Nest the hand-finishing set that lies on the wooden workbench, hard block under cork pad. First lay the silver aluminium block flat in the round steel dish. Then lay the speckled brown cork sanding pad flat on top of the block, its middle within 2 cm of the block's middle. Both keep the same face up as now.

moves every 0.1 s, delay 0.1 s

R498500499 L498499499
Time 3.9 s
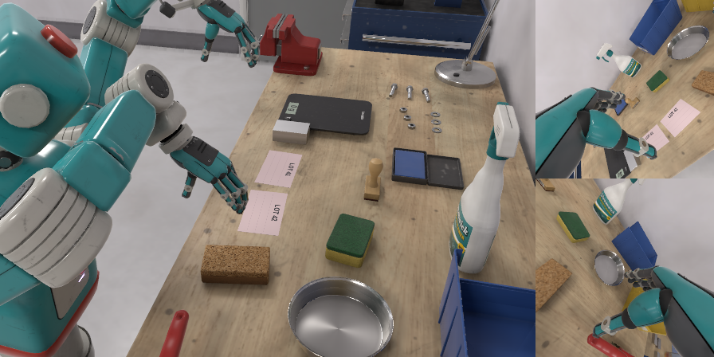C536 R482604379500600500597500478063t510492581i514569582m503570583r492570580l481569568e450575332 L484580435500600500403500522063t510508581i514431582m503430583r492430580l481431568e431578461

R497499493 L500502503500498500500
R496498485 L503506510499494500500
R495498476 L507511517498489499500
R494497470 L510515523498485499500
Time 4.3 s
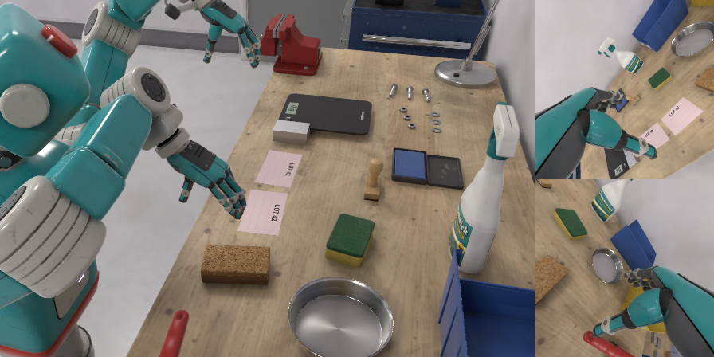C536 R481604375500600500597500478063t510492581i514569582m503570583r492570580l481569568e449576329 L485582439500600499401500516063t510508581i514431582m503430583r492430580l481431568e431579462

R494497469 L511518527498483499500
R494498472 L511519529497483499500
R495501478 L511520530497482499500
R496503484 L511521530497482499500
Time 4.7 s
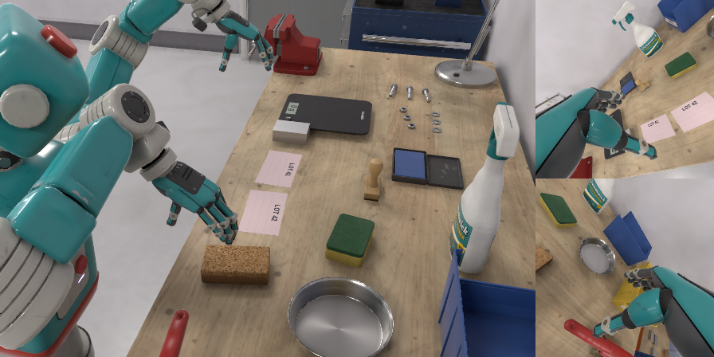C536 R479603363500600500597500478063t510492581i514569582m503570583r492570580l481569568e445577318 L491590451502600494400502491063t510508581i514431582m503430583r492430580l481431568e432586465

R497503490 L511521529498482499500
L511521528498482498500
R498500498 L511522528498482498500
L511523528498482498500
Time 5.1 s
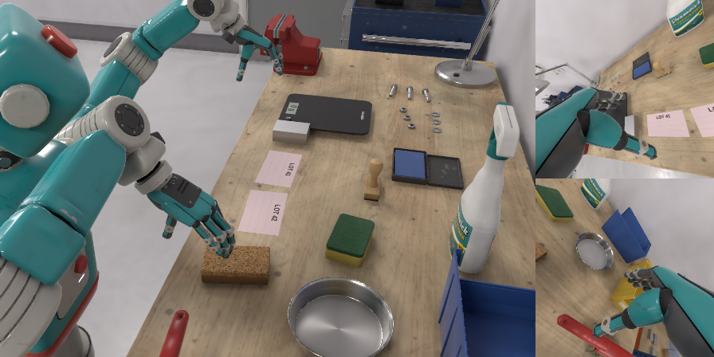C536 R478604359500600500597500478063t510492581i514569582m503570583r492570580l481569568e443579314 L497599463506599491407503464063t510508581i514431582m503430583r492430580l481431568e434595468

L510523527498482498500
L510523527499482497500
L510523527499481497500
L509524527499481497500
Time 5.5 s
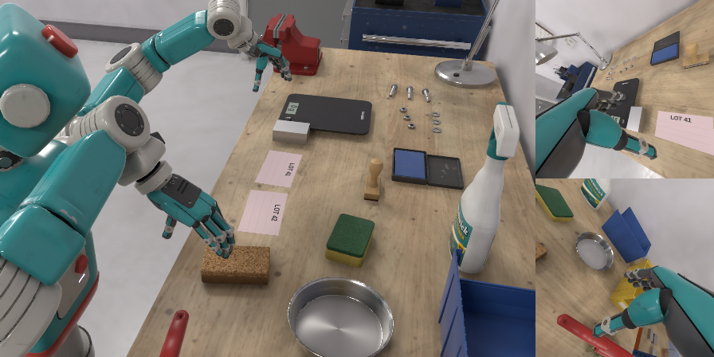C536 R478604359500600500597500478063t510492581i514569582m503570583r492570580l481569568e443579313 L503611477513599491422504437063t510508581i514431582m503430583r492430580l481431568e436600469

L509525526499482497500
L510525525499482497500
L510526524499482497500
L509527524499482497500
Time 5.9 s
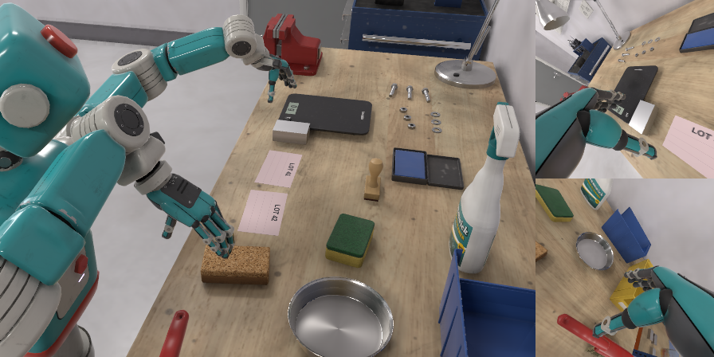C536 R478604359500600500597500478063t510492581i514569582m503570583r492570580l481569568e443579313 L508621488518598493440505420063t510508581i514431582m503430583r492430580l481431568e438603469

L508527523499482497500
L507528521500483497500
L506527517500484497500
L504523514500486497500
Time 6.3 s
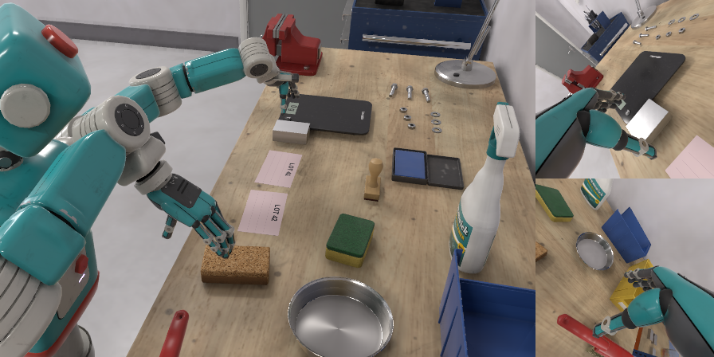C536 R478604359500600500597500478063t510492581i514569582m503570583r492570580l481569568e443579313 L512633498524597497463506407063t510508581i514431582m503430583r492430580l481431568e445610467

L503518509500489498500
L501514505501492499500
L499508502501496499500
L498503500
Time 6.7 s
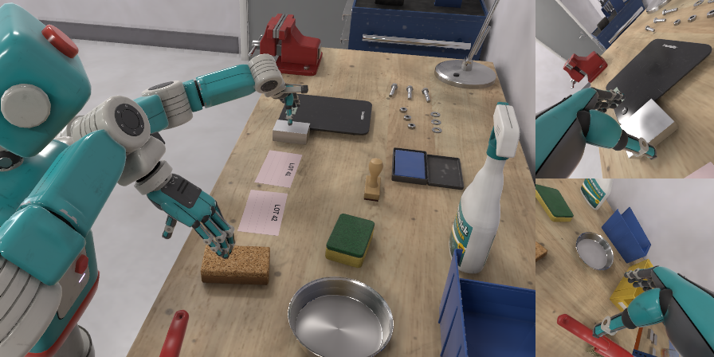C536 R478604359500600500597500478063t510492581i514569582m503570583r492570580l481569568e443579313 L514641502526596501477507403063t510508581i514431582m503430583r492430580l481431568e450615464

hold
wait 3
R498499499 L497498499
R497499498 L496498498
hold
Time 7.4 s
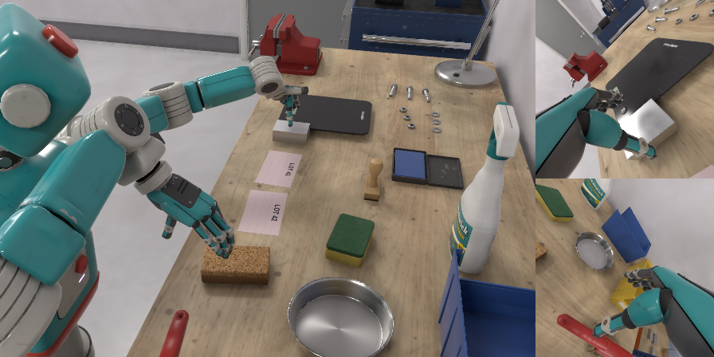C536 R478604359500600500597500478063t510492581i514569582m503570583r492570580l481569568e443579313 L514641502527596501477507403063t510508581i514431582m503430583r492430580l481431568e450616464

hold
L497499499
hold
L497501499
L497507498500499500500
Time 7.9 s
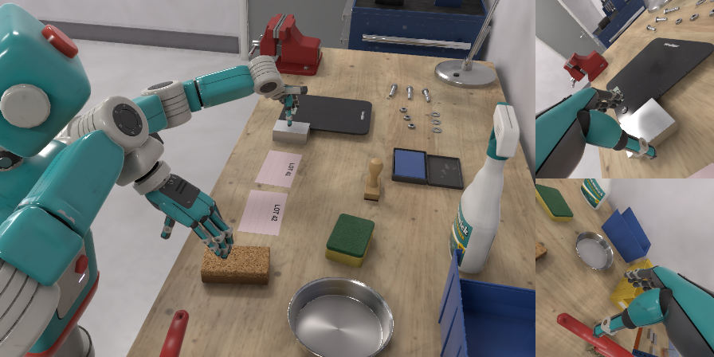C536 R478604359500600500597500478063t510492581i514569582m503570583r492570580l481569568e443579313 L514641502527596501477507403063t510508581i514431582m503430583r492430580l481431568e450615465

L498513498
L498517498
L498516498
L498513498
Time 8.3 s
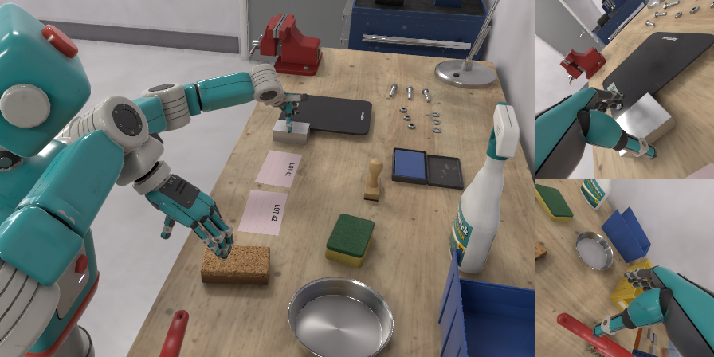C536 R478604359500600500597500478063t510492581i514569582m503570583r492570580l481569568e443579313 L514646502527596501478507403063t510508581i514431582m503430583r492430580l481431568e449617465

L497509497
L496503494
L495500490
L495499488
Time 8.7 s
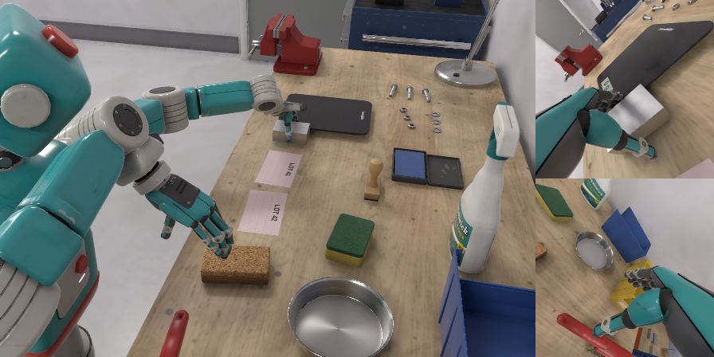C536 R478604359500600500597500478063t510492581i514569582m503570583r492570580l481569568e443579313 L514650501527596501478507403063t510508581i514429582m503430583r492430580l481431568e448617465

L496501489t500498501i500502501m500501500r500506500l500504502
L496503492t500487503i500508503m500504501
L497505496t501474502i499515503m500508501r500506501l500501500
Lt502462497i499520502m500511500r500505501l500499500
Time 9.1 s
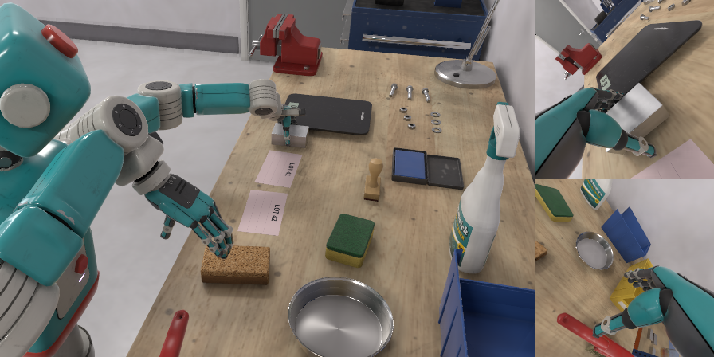C536 R478604359500600500597500478063t510492581i514569582m503570583r492570580l481569568e443579313 L513651497527596501478507403058t510501583i514433583m503432583r492435580l482434569e446616466

Lt501475497i499514502m500506500l500501501
L498500499t500485498i500513501m500505499r500502500l500505503
Lt501473494i500520500m500508499r500503500l500501500
Lt502471493i499522500m500509499l500501500
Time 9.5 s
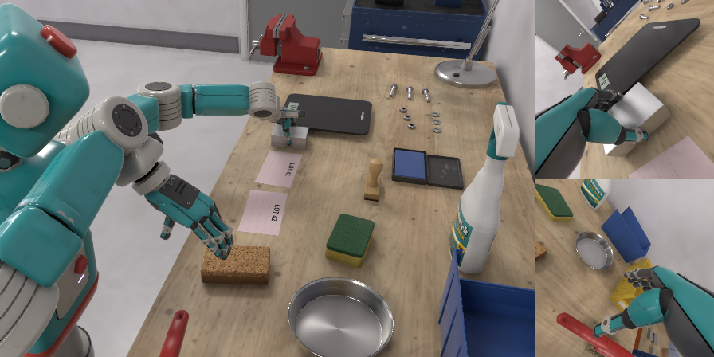C536 R478604359500600500597500478063t510492581i514569582m503570583r492570580l481569568e443579313 L513652497527596501478507403046t510493584i514436583m503437583r492437581l481435570e446616466

Lt502469491m500509499r500503500l500499500
Lr500504500l500505502
Li500519499
Ll500499500
Lt501468491l500501501
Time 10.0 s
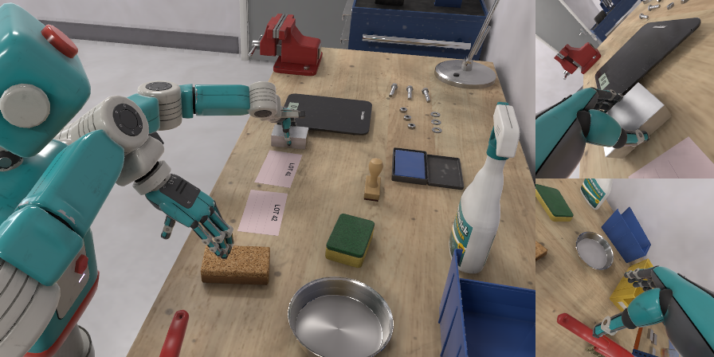C536 R478604359500600500597500478063t510492581i514569582m503570583r492570580l481569568e443579313 L513652497527596501478507403045t511493583i514438583m502438583r492438581l482437570e446616466

L498493497
L498484496l500501500
L499476487500504499500
R498499499 L499474475500510499500m501508500l500501501
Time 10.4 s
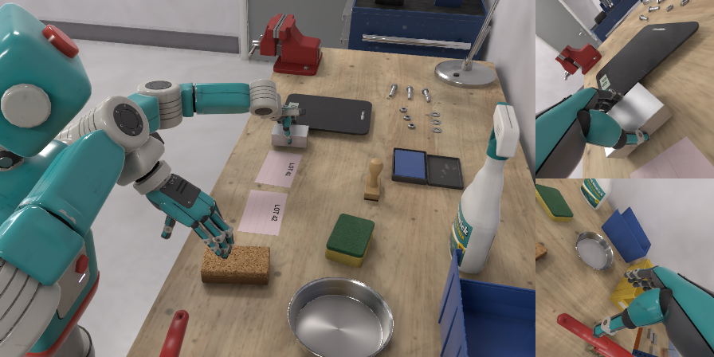C536 R478604359500600500597500478063t510492581i514569582m503570583r492570580l481569568e443579313 L513649496526596501478507403045t511493583i514438583m502438583r492439581l481436570e446615466

L499478467500514500500
L500484464500517500500
L501489462500519500500l501500500
L501491462500519500500
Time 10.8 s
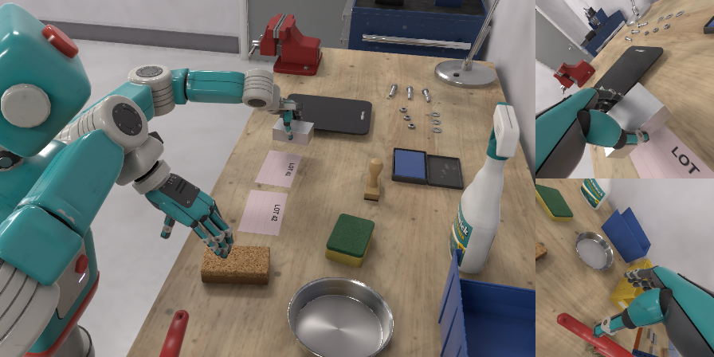C536 R478604359500600500597500478063t510492581i514569582m503570583r492570580l481569568e443579313 L514640482526596495456507410045t510493583i514438583m503438583r492438581l481436570e442607468

L501492462500519499500
L501492462499519499500
L501494461499519500500
L502495461500519500500
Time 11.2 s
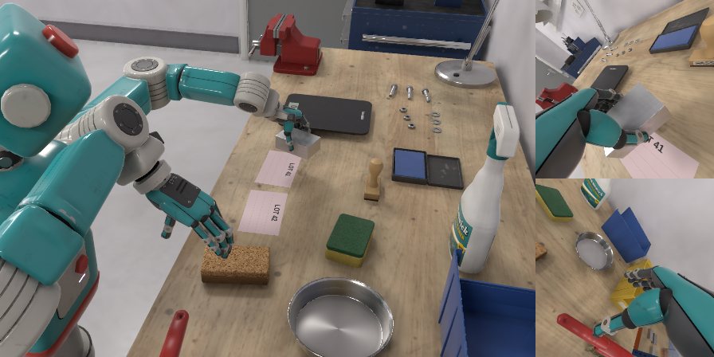C536 R478604359500600500597500478063t510492581i514569582m503570583r492570580l481569568e443579313 L515638465524596487433507426045t510493583i514438583m503438583r492438581l482435570e442607468

L502495462500519499500r501504500l499500500
L502494462500519499500
L501495462500519500500
L502496461500519500500
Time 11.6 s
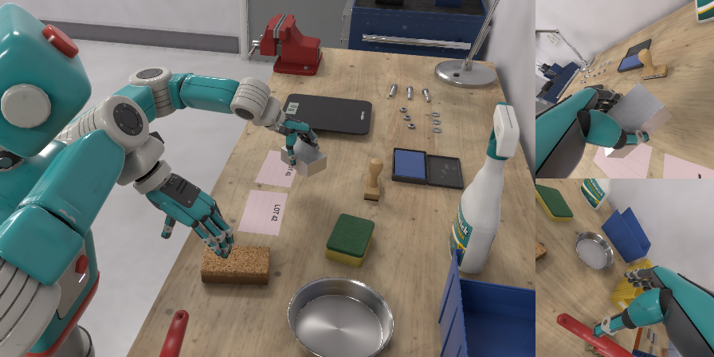C536 R478604359500600500597500478063t510492581i514569582m503570583r492570580l481569568e443579313 L517637450520596482417507445045t510493583i514438583m503438583r492438581l482435570e444611467

L502497461500519500500
L502497462500519500500
L501496462499519499500
L502496461499519499500
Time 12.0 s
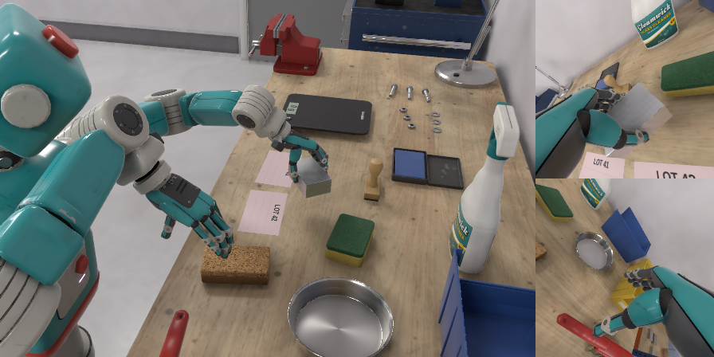C536 R478604359500600500597500478063t510492581i514569582m503570583r492570580l481569568e443579313 L518636432513596477404507474045t510493583i514438583m503438583r492438581l482435570e453621462

L502497461500518500500
L502498461500518500500
L502498462500519500500
L502498462500519500500
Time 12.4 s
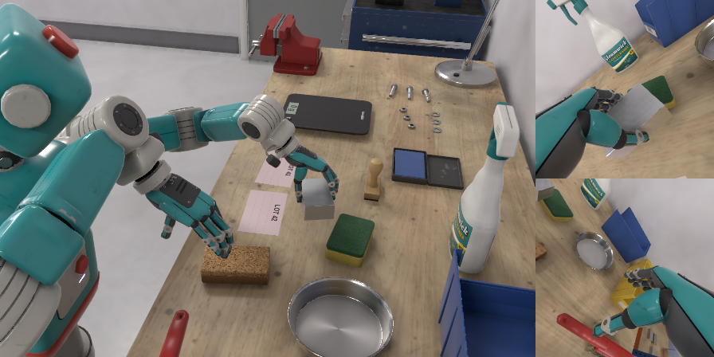C536 R478604359500600500597500478063t510492581i514569582m503570583r492570580l481569568e443579313 L519635417507596474400507498045t510493583i514438583m503438583r492438581l482435570e460625456

L502498462500519500500
L502498461500519499500
L502498461500518499500
L502498461500518500500
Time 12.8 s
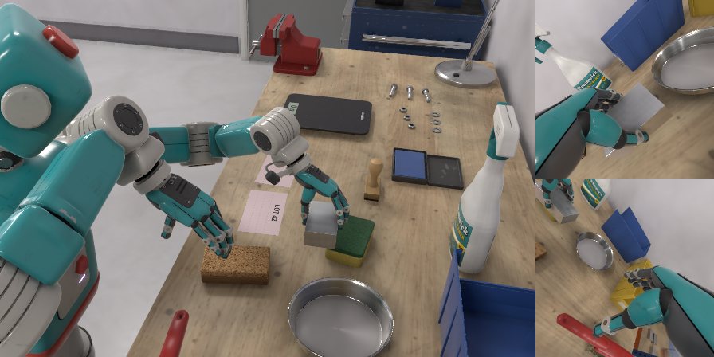C536 R478604359500600500597500478063t510492581i514569582m503570583r492570580l481569568e443579313 L521635400500596473404507527045t510493583i514438583m503438583r492438581l482435570e467627446

L502498461500519500500
L502499461499519500500
L502499462499518500500
L502500463500518499500
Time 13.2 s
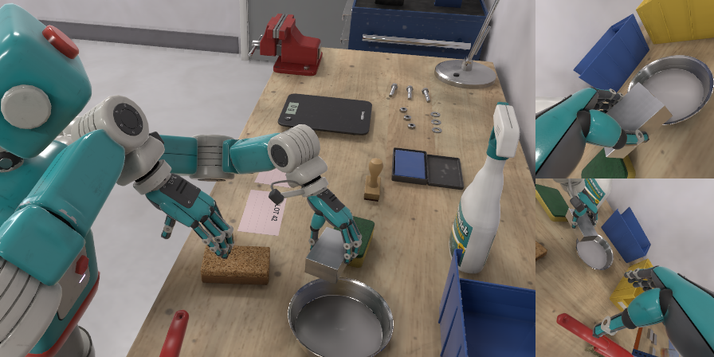C536 R478604359500600500597500478063t510492581i514569582m503570583r492570580l481569568e443579313 L522635383492596474415507553045t510493583i514438583m503438583r492438581l482435570e474626434

L501500467500516499500
L500501472500513500500
L500501478500511500500
L499502485500508500500
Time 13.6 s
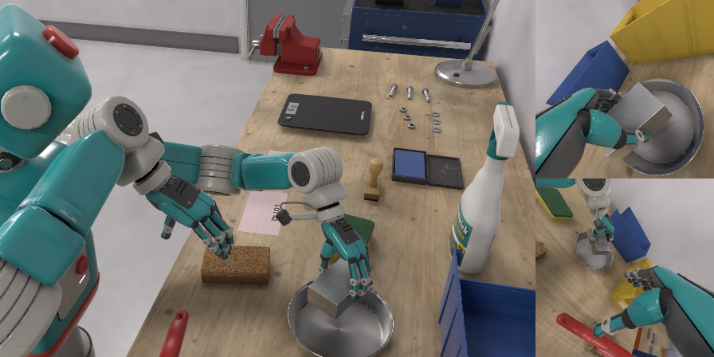C536 R478604359500600500597500478063t510492581i514569582m503570583r492570580l481569568e443579313 L524636369486596477430507571045t510493583i514438583m503438583r492438581l482435570e478623421

L498502492500504499500
L498500498
Lm499508500r499504500l501500500
hold
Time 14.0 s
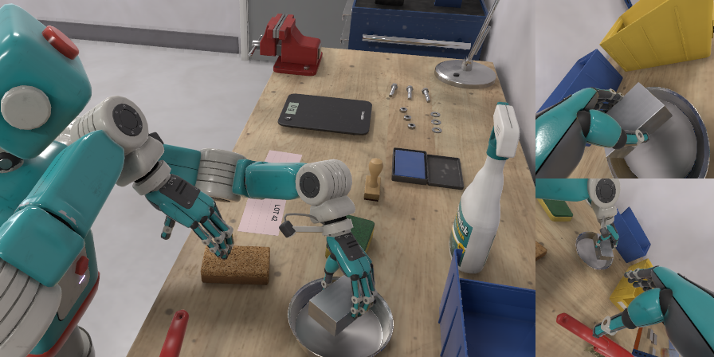C536 R478604359500600500597500478063t510492581i514569582m503570583r492570580l481569568e443579313 L524637364485596478436507577045t510493583i514438583m503438583r492438581l482435570e478622416

hold
Li500518500l500499500
hold
L498498502
hold
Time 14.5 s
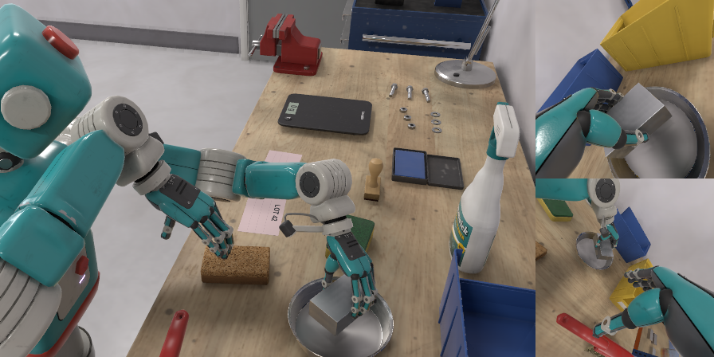C536 R478604359500600500597500478063t510492581i514569582m503570583r492570580l481569568e443579313 L524637364485596478436507577045t510493583i514438583m502438583r491438580l482434569e478622416

hold
L498499501
hold
L498500501
L498506501500501501500
L498513501m501508499r501504500l499499500
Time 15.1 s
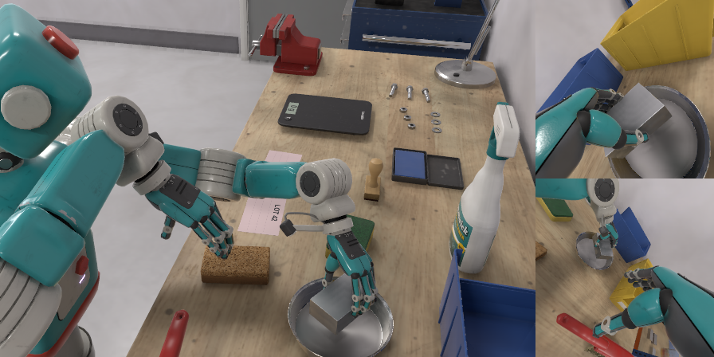C536 R478604359500600500597500478063t510492581i514569582m503570583r492570580l481569568e443579313 L524638365485596478436507577045t510493583i514438583m502438583r491438580l482434569e478623417

L498516501
L498516501
L497513500l500502501
L497509500
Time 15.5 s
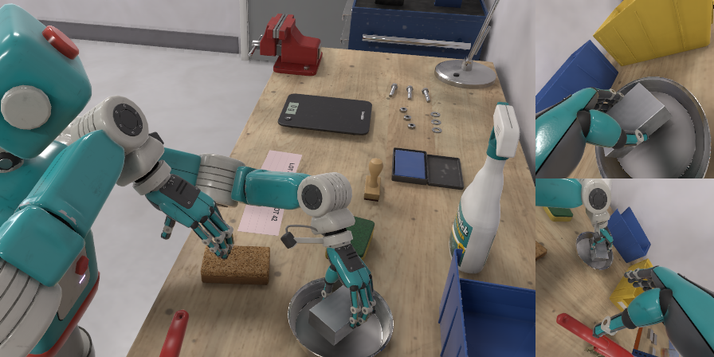C536 R478604359500600500597500478063t510492581i514569582m503570583r492570580l481569568e443579313 L524645365484596478437507577045t510493583i514438583m503438583r492438580l481434569e477626417

L498508500
L498506501
hold
L498500501t503469492
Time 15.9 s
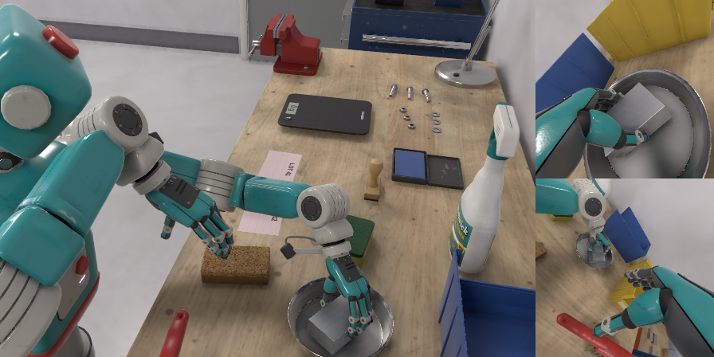C536 R478604359500600500597500478063t510492581i514569582m503570583r492570580l481569568e443579313 L524648365484596478437507577045t510493583i514438583m503438583r492438580l481435569e477627417

hold
hold
L497501500t502472493i499515500
Lt502478497i499509500m500505500r500504500
Lt500498500i499493497m500495498r500497499l500498499
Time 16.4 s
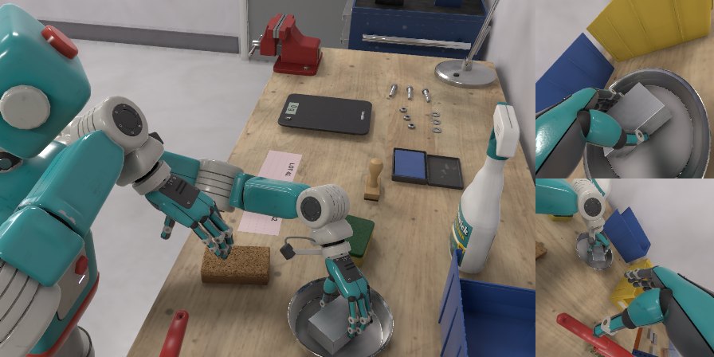C536 R478604359500600500597500478063t510492581i514569582m503570583r492570580l481569568e443579313 L524649365484596478437507577045t510493583i514438583m503438583r492438580l482435569e477627417

Lt501520495i500482492m500483493r500486496l499492495
Lt501530488i500476488m500480492r500478491l498488491
Lt498527488m500481490l499487489
Lt498515490m500489494r500490494l499489489
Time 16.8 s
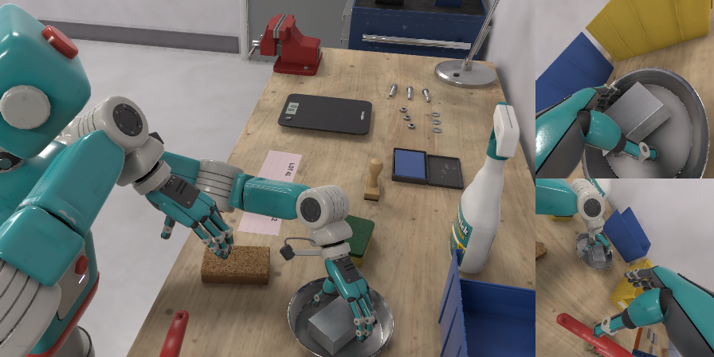C536 R478604359500600500597500478063t510492581i514569582m503570583r492570580l481569568e443579313 L524649365484596478437507577063t511515578i514417574m503420576r492421575l480425563e476628417

Lt500505495m500494496r500494495
hold
L498496501t501498503i500509507m500509507r500505504l501504505
L497486501t500491507i500512508m500512508r500511508l502509509
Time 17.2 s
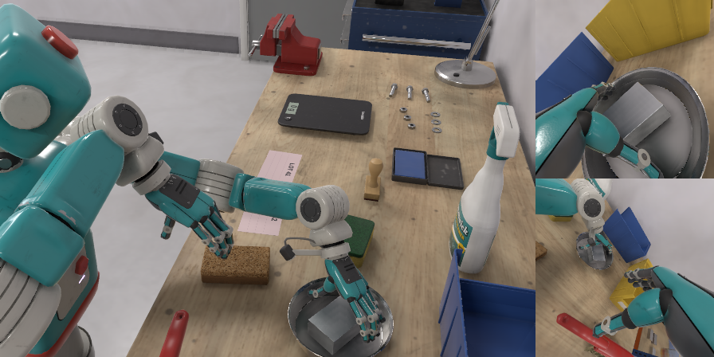C536 R478604359500600500597500478063t510492581i514569582m503570583r492570580l481569568e443579313 L524649365484596478437507577063t510524570i514413571m503412571r492413569l480417554e476628417

L494476504500502499500t500491507i500503501m500501500r500506505l501505505
L485473511502507498500t500500499i500500499m500499499r500503502l500502502
L475476518504512497500t500499500i500503502m500504502r500503502l500502502
L469483523504515496500t500496502i500503503m500505504e497499526
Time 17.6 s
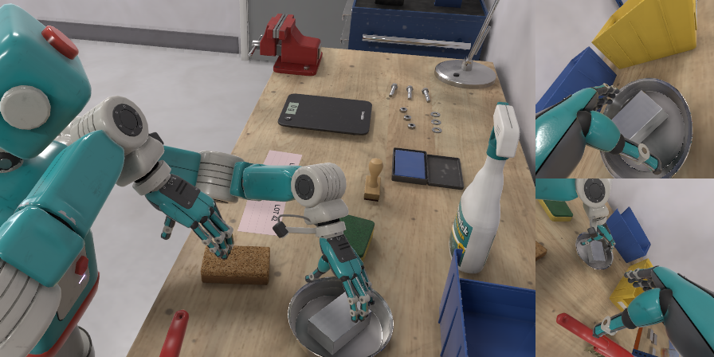C536 R478604359500600500597500478063t510492581i514569582m503570583r492570580l481569568e443579313 L519638369485597483445506583063t510518575i514420576m503419576r492422576l481424562e477625422

L467490525504516496500t500498501i500504502m500505503e494501529
L467495525504517496500t500497502i500503502l500501501
L466498525504518496500t500490504i500507503m500503501
L466500525504517495500t500502499i500500501m500501501
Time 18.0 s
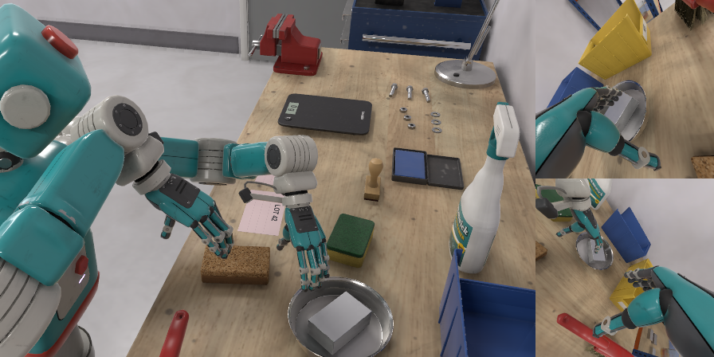C536 R478604359500600500597500478063t510492581i514569582m503570583r492570580l481569568e443579313 L507636379488599491464504593063t510514578i514425579m503424579r492424577l481426564e475626432

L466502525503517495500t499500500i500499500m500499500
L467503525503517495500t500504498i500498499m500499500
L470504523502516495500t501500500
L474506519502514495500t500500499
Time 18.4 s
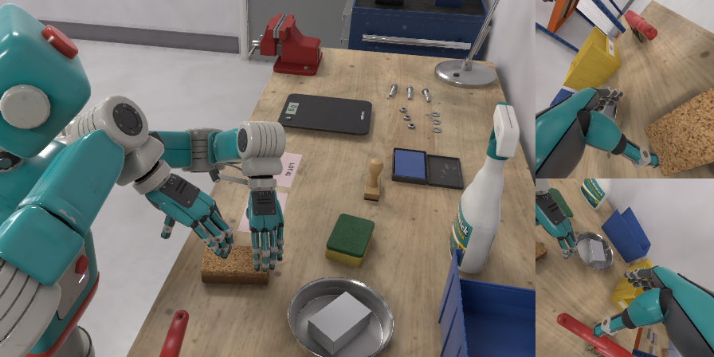C536 R478604359500600500597500478063t510492581i514569582m503570583r492570580l481569568e443579313 L493637390495600498489502599063t510513578i514425579m503424580r492424577l481426564e468628444

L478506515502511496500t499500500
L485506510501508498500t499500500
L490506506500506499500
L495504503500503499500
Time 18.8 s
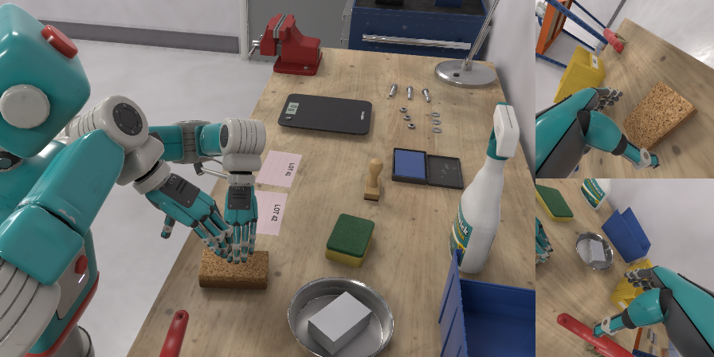C536 R478604359500600500597500478063t510492581i514569582m503570583r492570580l481569568e443579313 L486640396499600500504500600063t510513578i514425579m503424580r492424577l481426564e462628452

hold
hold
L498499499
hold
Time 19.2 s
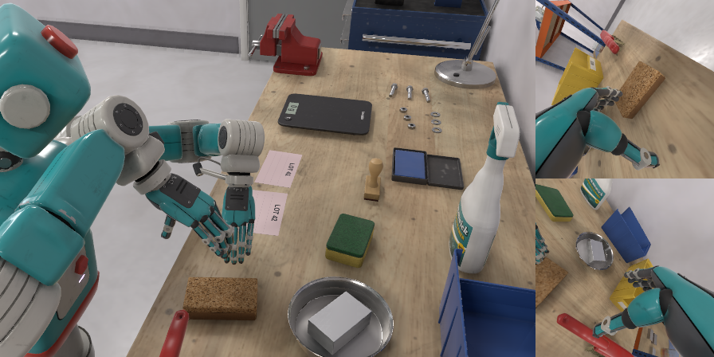C536 R478604359500600500597500478063t510492581i514569582m503570583r492570580l481569568e443579313 L485640397500600500505500600063t510513578i514425579m503424580r492424577l481426564e461628453

hold
L496499489500500502500
L494498477500500504500
L492496467501499506500
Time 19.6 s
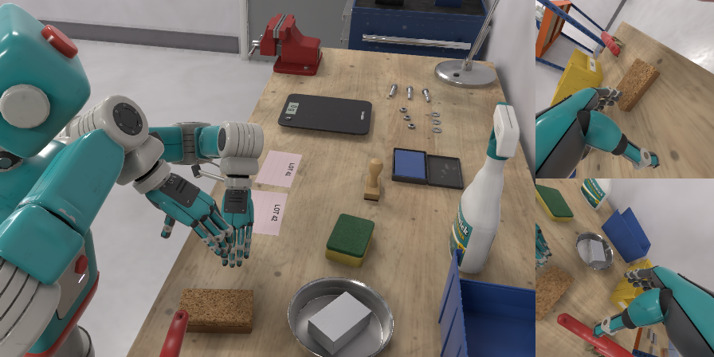C536 R478604359500600500597500478063t510492581i514569582m503570583r492570580l481569568e443579313 L484640394498600500505500600063t510513578i514425579m503424580r492424577l481426564e462629452

L490496461501499508500
L490497462500499507500
L490499468500499506500
L492502476500499505500
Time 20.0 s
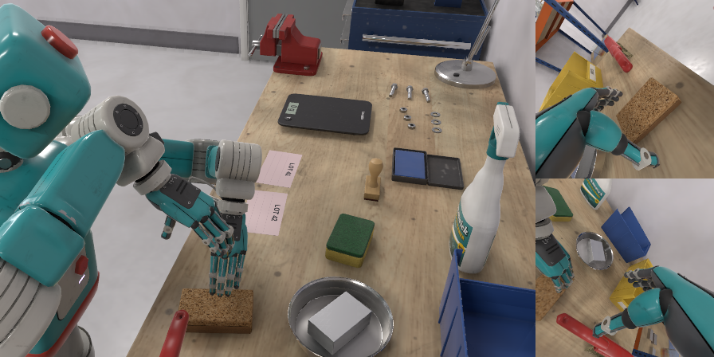C536 R478604359500600500597500478063t510492581i514569582m503570583r492570580l481569568e443579313 L481639378487599501504500600063t510513578i514425579m503424580r492424577l481426564e470631439

L495504484500499503500
L497503492500500502500
hold
hold
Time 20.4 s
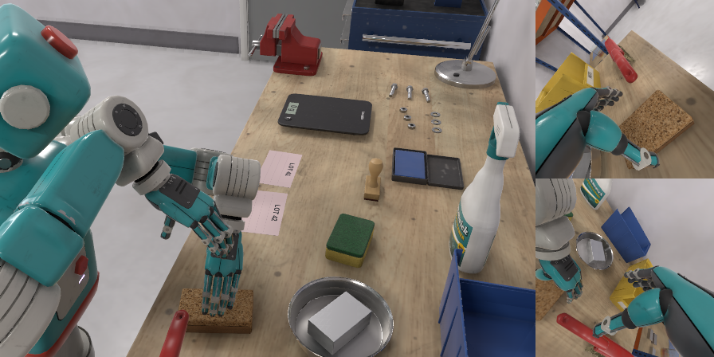C536 R478604359500600500597500478063t510492581i514569582m503570583r492570580l481569568e443579313 L479640372483598501503500600063t510513578i514425579m503424580r492424577l481426564e472632433

hold
hold
hold
L499500499
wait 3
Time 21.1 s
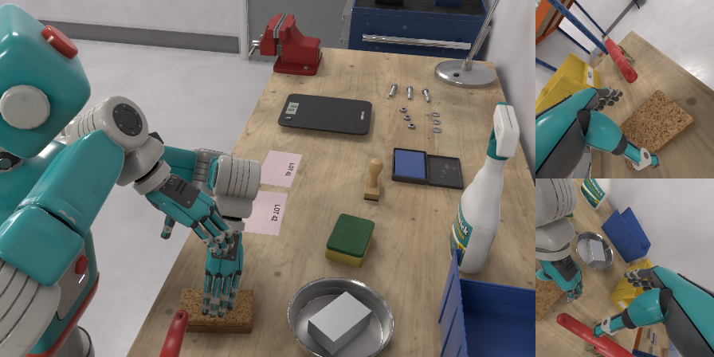C536 R478604359500600500597500478063t510492581i514569582m503570583r492570580l481569568e443579313 L479640372483598501503500600063t510513578i514425579m503424580r492424577l481426564e472632432

L499507501
L499515502
L499519501
L499520500t500497502i500503502m500504502r500503502l500503502
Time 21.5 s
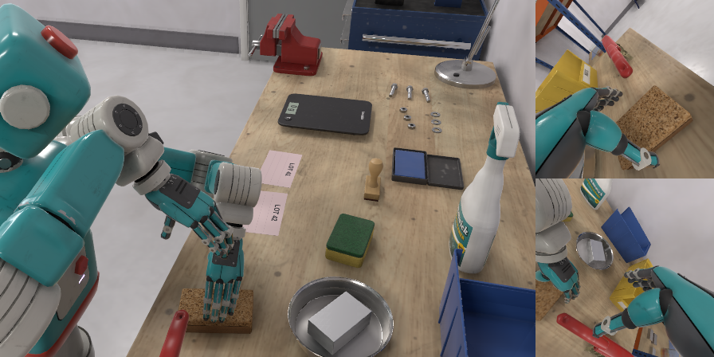C536 R478604359500600500597500478063t510492581i514569582m503570583r492570580l481569568e443579313 L479645373483598501503500600063t510513578i514425579m503424580r492424577l481426564e471634433

L498517500t500496501i500503501m500502500
L498512500t500498501i500503501m500503501
L499506500t500495501i500503501
Lt500489503i500506502m500503501r500501500
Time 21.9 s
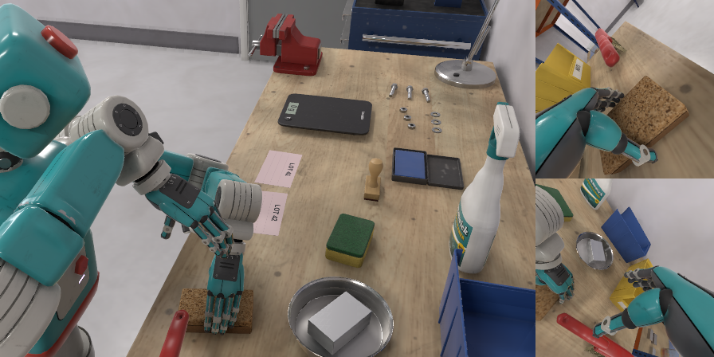C536 R478604359500600500597500478063t510492581i514569582m503570583r492570580l481569568e443579313 L479652373483598501503500600063t510510580i514429581m503428581r492427579l481429566e468637435

Lt500499500i500499500m500499500
Lt500495501i500502500m500501500r500505501l500504503
Lt500507498i500506501m500503501
Li500502501
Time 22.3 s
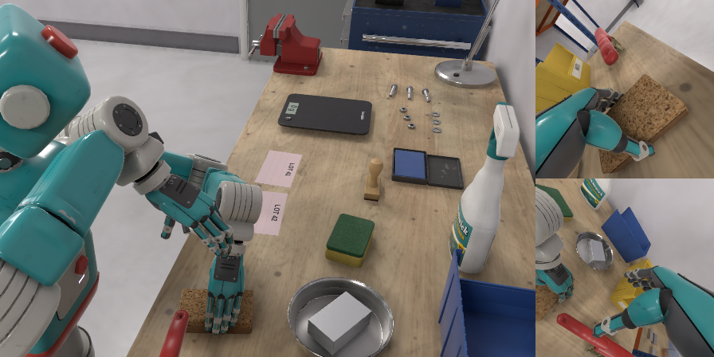C536 R478604359500600500597500478063t510492581i514569582m503570583r492570580l481569568e443579313 L479652373483598501503500600063t510504581i514431581m503428581r492430580l481431567e468637435

Li500507501m500503501r500506500l500503501
Li500507501m500506501l500504502
Li500506501m500506501r500505500l500501500
Li500504500m500506500r500506500l500499500
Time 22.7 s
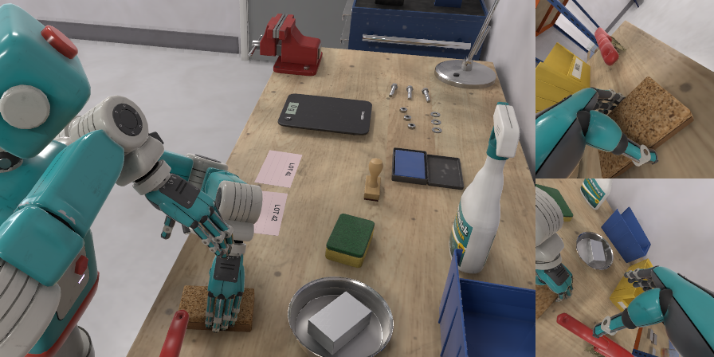C536 R478604359500600500597500478063t510492581i514569582m503570583r492570580l481569568e443579313 L479652373483598501503500600063t510511579i514439583m503436583r492437580l481436570e468637435

Li500499500m500505500r500506500
Li500498500m500505500r500505500
Lm500505500r499500500l500503501
Lm500505500l500504502
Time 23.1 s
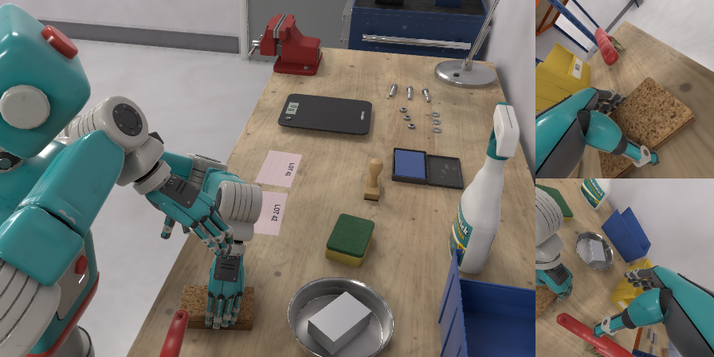C536 R478604359500600500597500478063t510492581i514569582m503570583r492570580l481569568e443579313 L479652373483598501503500600063t510512579i514438583m503441583r492441580l481434569e468637435

Lt500495502i500501500m500501500r500501500l500508503
Lt500488503i500505500m500502500
Lt500481503i500508500m500504499r500503500
Lt499482503i500508500m500507499r500504500l501502501
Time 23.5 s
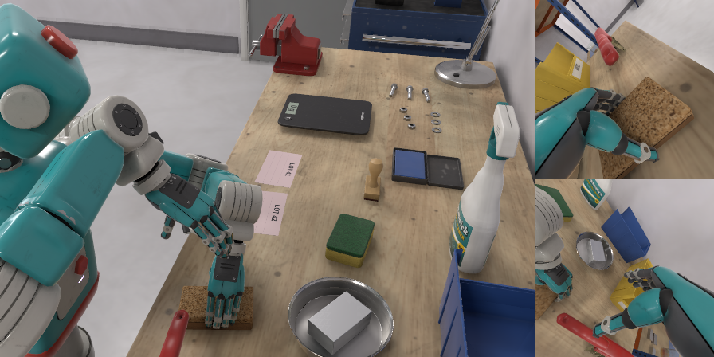C536 R478604359500600500597500478063t510492581i514569582m503570583r492570580l481569568e443579313 L479652373483598501503500600059t512508581i514439583m503440583r491440580l481440572e468637435

Lt497485502i500509501m500509499
Lt495486502r501505500l501503501
Ll501502501
Lt494486501i500509500
L499498500
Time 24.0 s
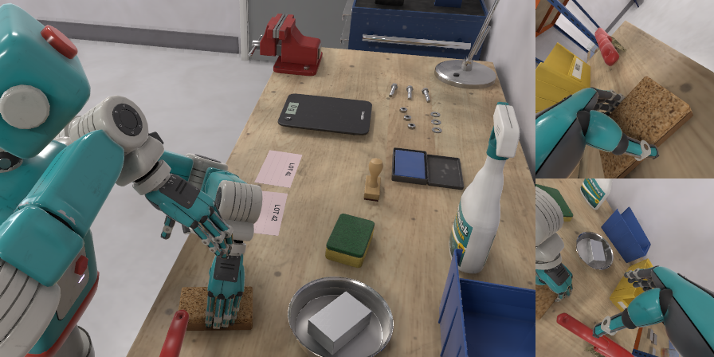C536 R478604359500600500597500478063t510492581i514569582m503570583r492570580l481569568e443579313 L479652373483598501503500600058t512508581i514440583m502440583r492441580l482440572e468637435

L499490501
L502481502499499500500
L511472505499497500500
L522468508500494500500
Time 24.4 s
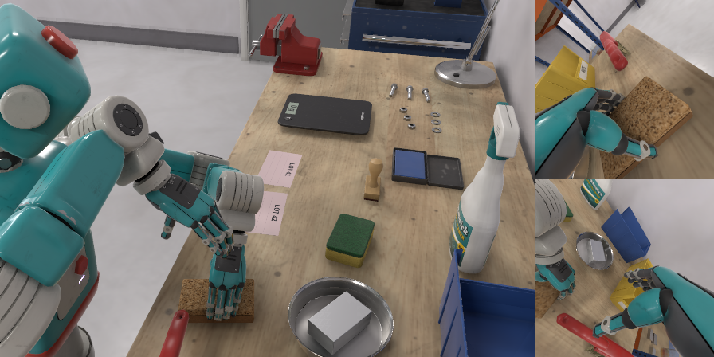C536 R478604359500600500597500478063t510492581i514569582m503570583r492570580l481569568e443579313 L480646373483598500502500600058t511508581i514440583m502440583r492440580l482439571e469635435

L535472504500490500500t494486501m501508499
L544479497500486500500
L545486490500484500500
L542491486500482499500
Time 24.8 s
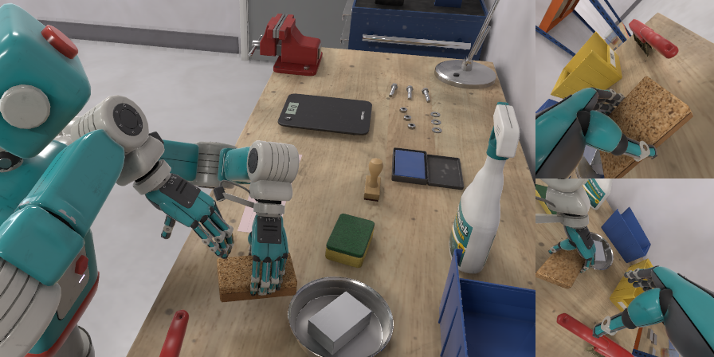C536 R478604359500600500597500478063t510492581i514569582m503570583r492570580l481569568e443579313 L497635374482598497485501599058t510507581i514440583m503440583r492440580l482439571e474627431

L538494484500481499500
L535497484500481499500
L531499486500481499500t495487501
L528500489500482499500
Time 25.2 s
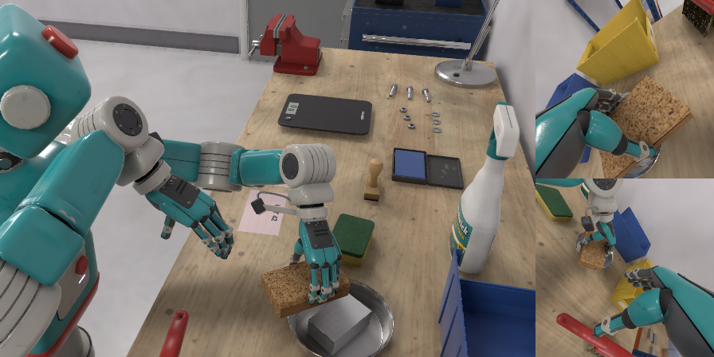C536 R478604359500600500597500478063t510492581i514569582m503570583r492570580l481569568e443579313 L514633367484598492459501591058t510507581i514440583m503440583r492440580l482439571e478621421

L524502492500484499500
L518504494500486500500
L511505496500490500500
L506504498500493499500
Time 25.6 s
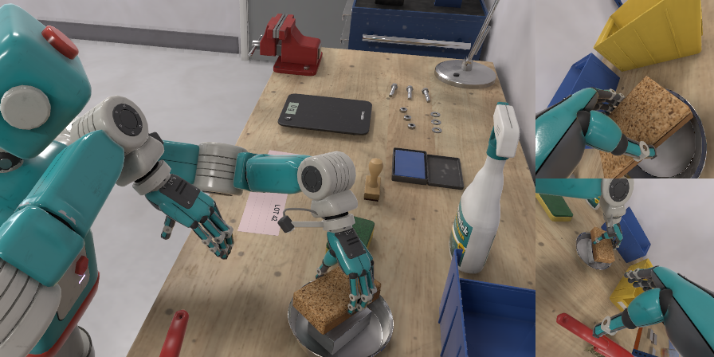C536 R478604359500600500597500478063t510492581i514569582m503570583r492570580l481569568e443579313 L524634364485598489440500580058t510507581i514440583m503440583r492440580l482439571e479617414

L502503500
hold
Lt495488501
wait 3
L497499501
L496499501
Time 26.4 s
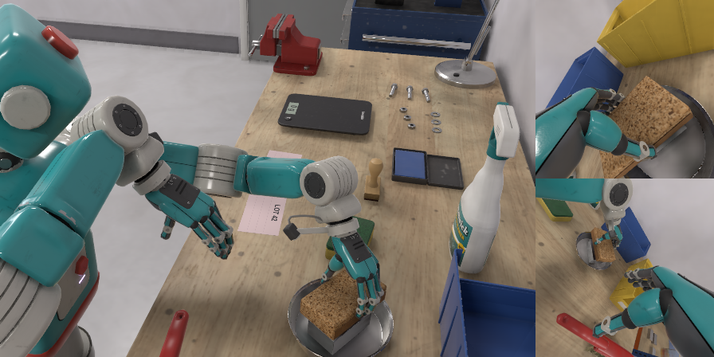C536 R478604359500600500597500478063t510492581i514569582m503570583r492570580l481569568e443579313 L526636363487598488436501577058t510507581i514440583m503440583r492440580l482439571e479617412

L497499501500499500500
hold
hold
L497499500
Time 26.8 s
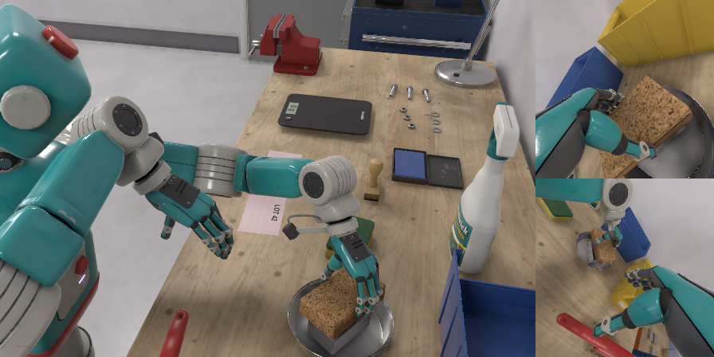C536 R478604359500600500597500478063t510492581i514569582m503570583r492570580l481569568e443579313 L525635363487598488436501577058t510507581i514440583m503440583r492440580l482439571e479617413

L497502500
L497508500501501500500t496489501r500505500l500503501
L497511501
L498510501
L498506501
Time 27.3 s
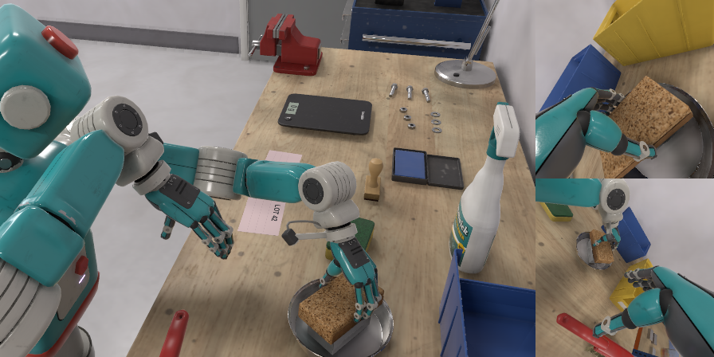C536 R478604359500600500597500478063t510492581i514569582m503570583r492570580l481569568e443579313 L525639363487599489436500577058t510508581i514440583m503440583r491440580l481439571e479619413

L498503500
hold
hold
L497500501
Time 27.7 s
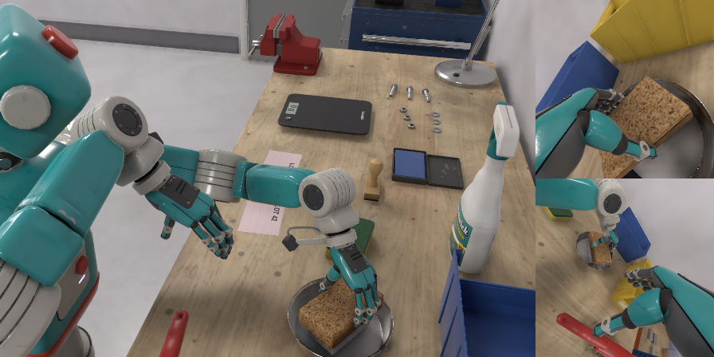C536 R478604359500600500597500478063t510492581i514569582m503570583r492570580l481569568e443579313 L525641363487599489436500577058t511508581i514440583m503440583r491440580l481439571e479620413

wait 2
Lt498494501i500505500m500504500r500502500l500501500
L498499500t501500500i500501500m500501500r500501500l499500500
Lt500502500i500498500m500498500r500498500l500498499
L497497501t499504499i500496500m500496500r500496500l500497499
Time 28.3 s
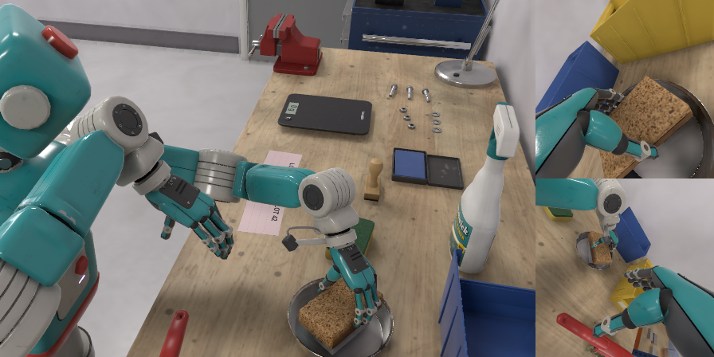C536 R478604359500600500597500478063t510492581i514569582m503570583r492570580l481569568e443579313 L525640363487599489436500577062t512510580i514438583m503439583r491439580l481439571e479620413

L497491501t498505498i500490498m500486498r500486498l499490494
L498484501t499509494i500485494m500483495r500483495l499484489
L497474502t499505496m500488495l500488492
L495466504t499502498
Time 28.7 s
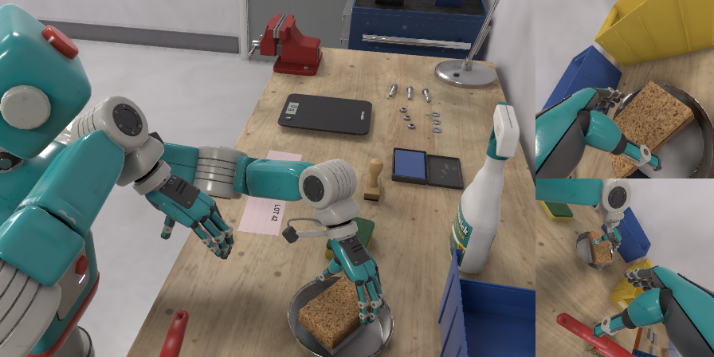C536 R478604359500600500597500478063t510492581i514569582m503570583r492570580l481569568e443579313 L525634364487598489436500577063t510518576i514424579m503423579r491423576l481426564e479616412

L491461510
L487459516t500499501
L482464523
L479472527
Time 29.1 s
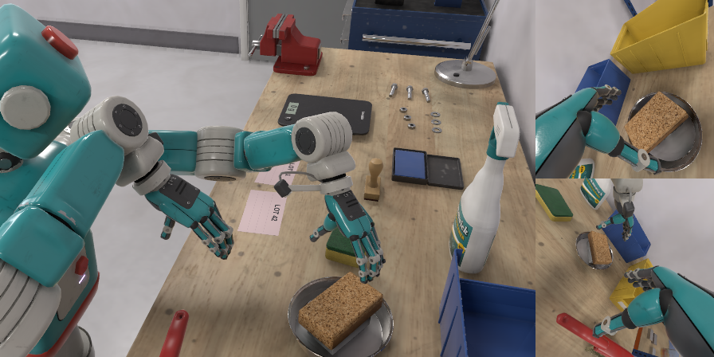C536 R478604359500600500597500478063t510492581i514569582m503570583r492570580l481569568e443579313 L521617370487599489436500577063t510517577i514422577m503422578r491421575l481424562e480610417

L479482527e498498525
L481490524
L485498519
L490503512
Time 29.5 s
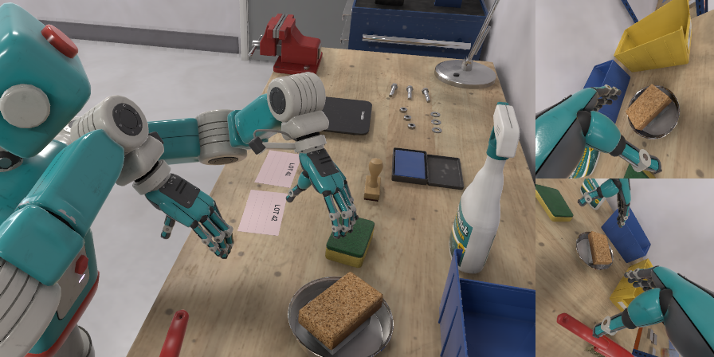C536 R478604359500600500597500478063t510492581i514569582m503570583r492570580l481569568e443579313 L514612380487599489436500577063t510517577i514422577m503422578r491421575l481424562e479610426

L494502506
hold
hold
L498500499
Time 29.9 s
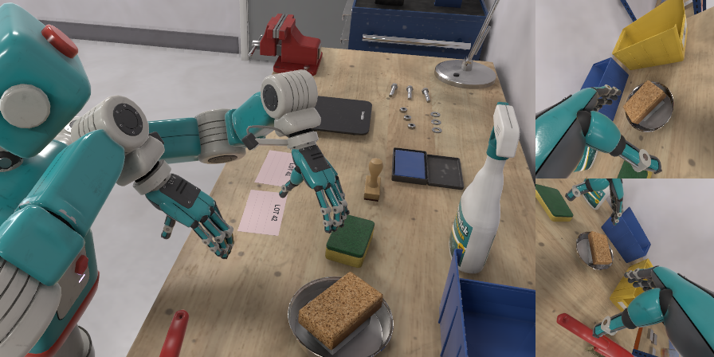C536 R478604359500600500597500478063t510492581i514569582m503570583r492570580l481569568e443579313 L512613382487598489436500577063t510517577i514422577m503422578r491421575l481424562e478612430

hold
hold
hold
hold
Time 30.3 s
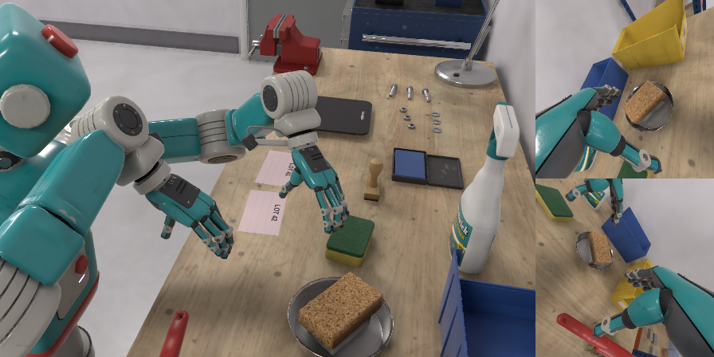C536 R478604359500600500597500478063t510492581i514569582m503570583r492570580l481569568e443579313 L512613382487598489436500577063t510517577i514422577m503422578r491421575l481424562e478612430

hold
hold
hold
hold
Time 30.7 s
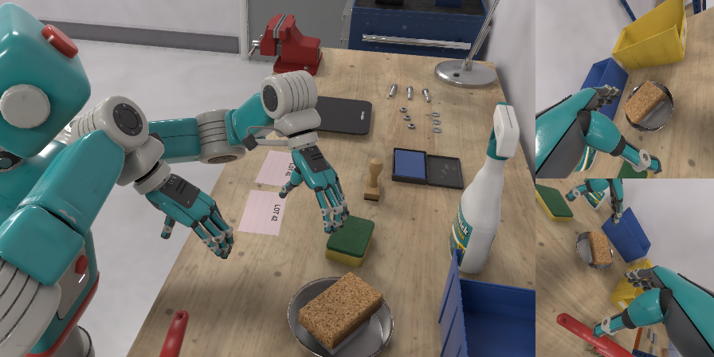C536 R478604359500600500597500478063t510492581i514569582m503570583r492570580l481569568e443579313 L512613382487598489436500577063t510517577i514422577m503422578r491421575l481424562e478612430

done
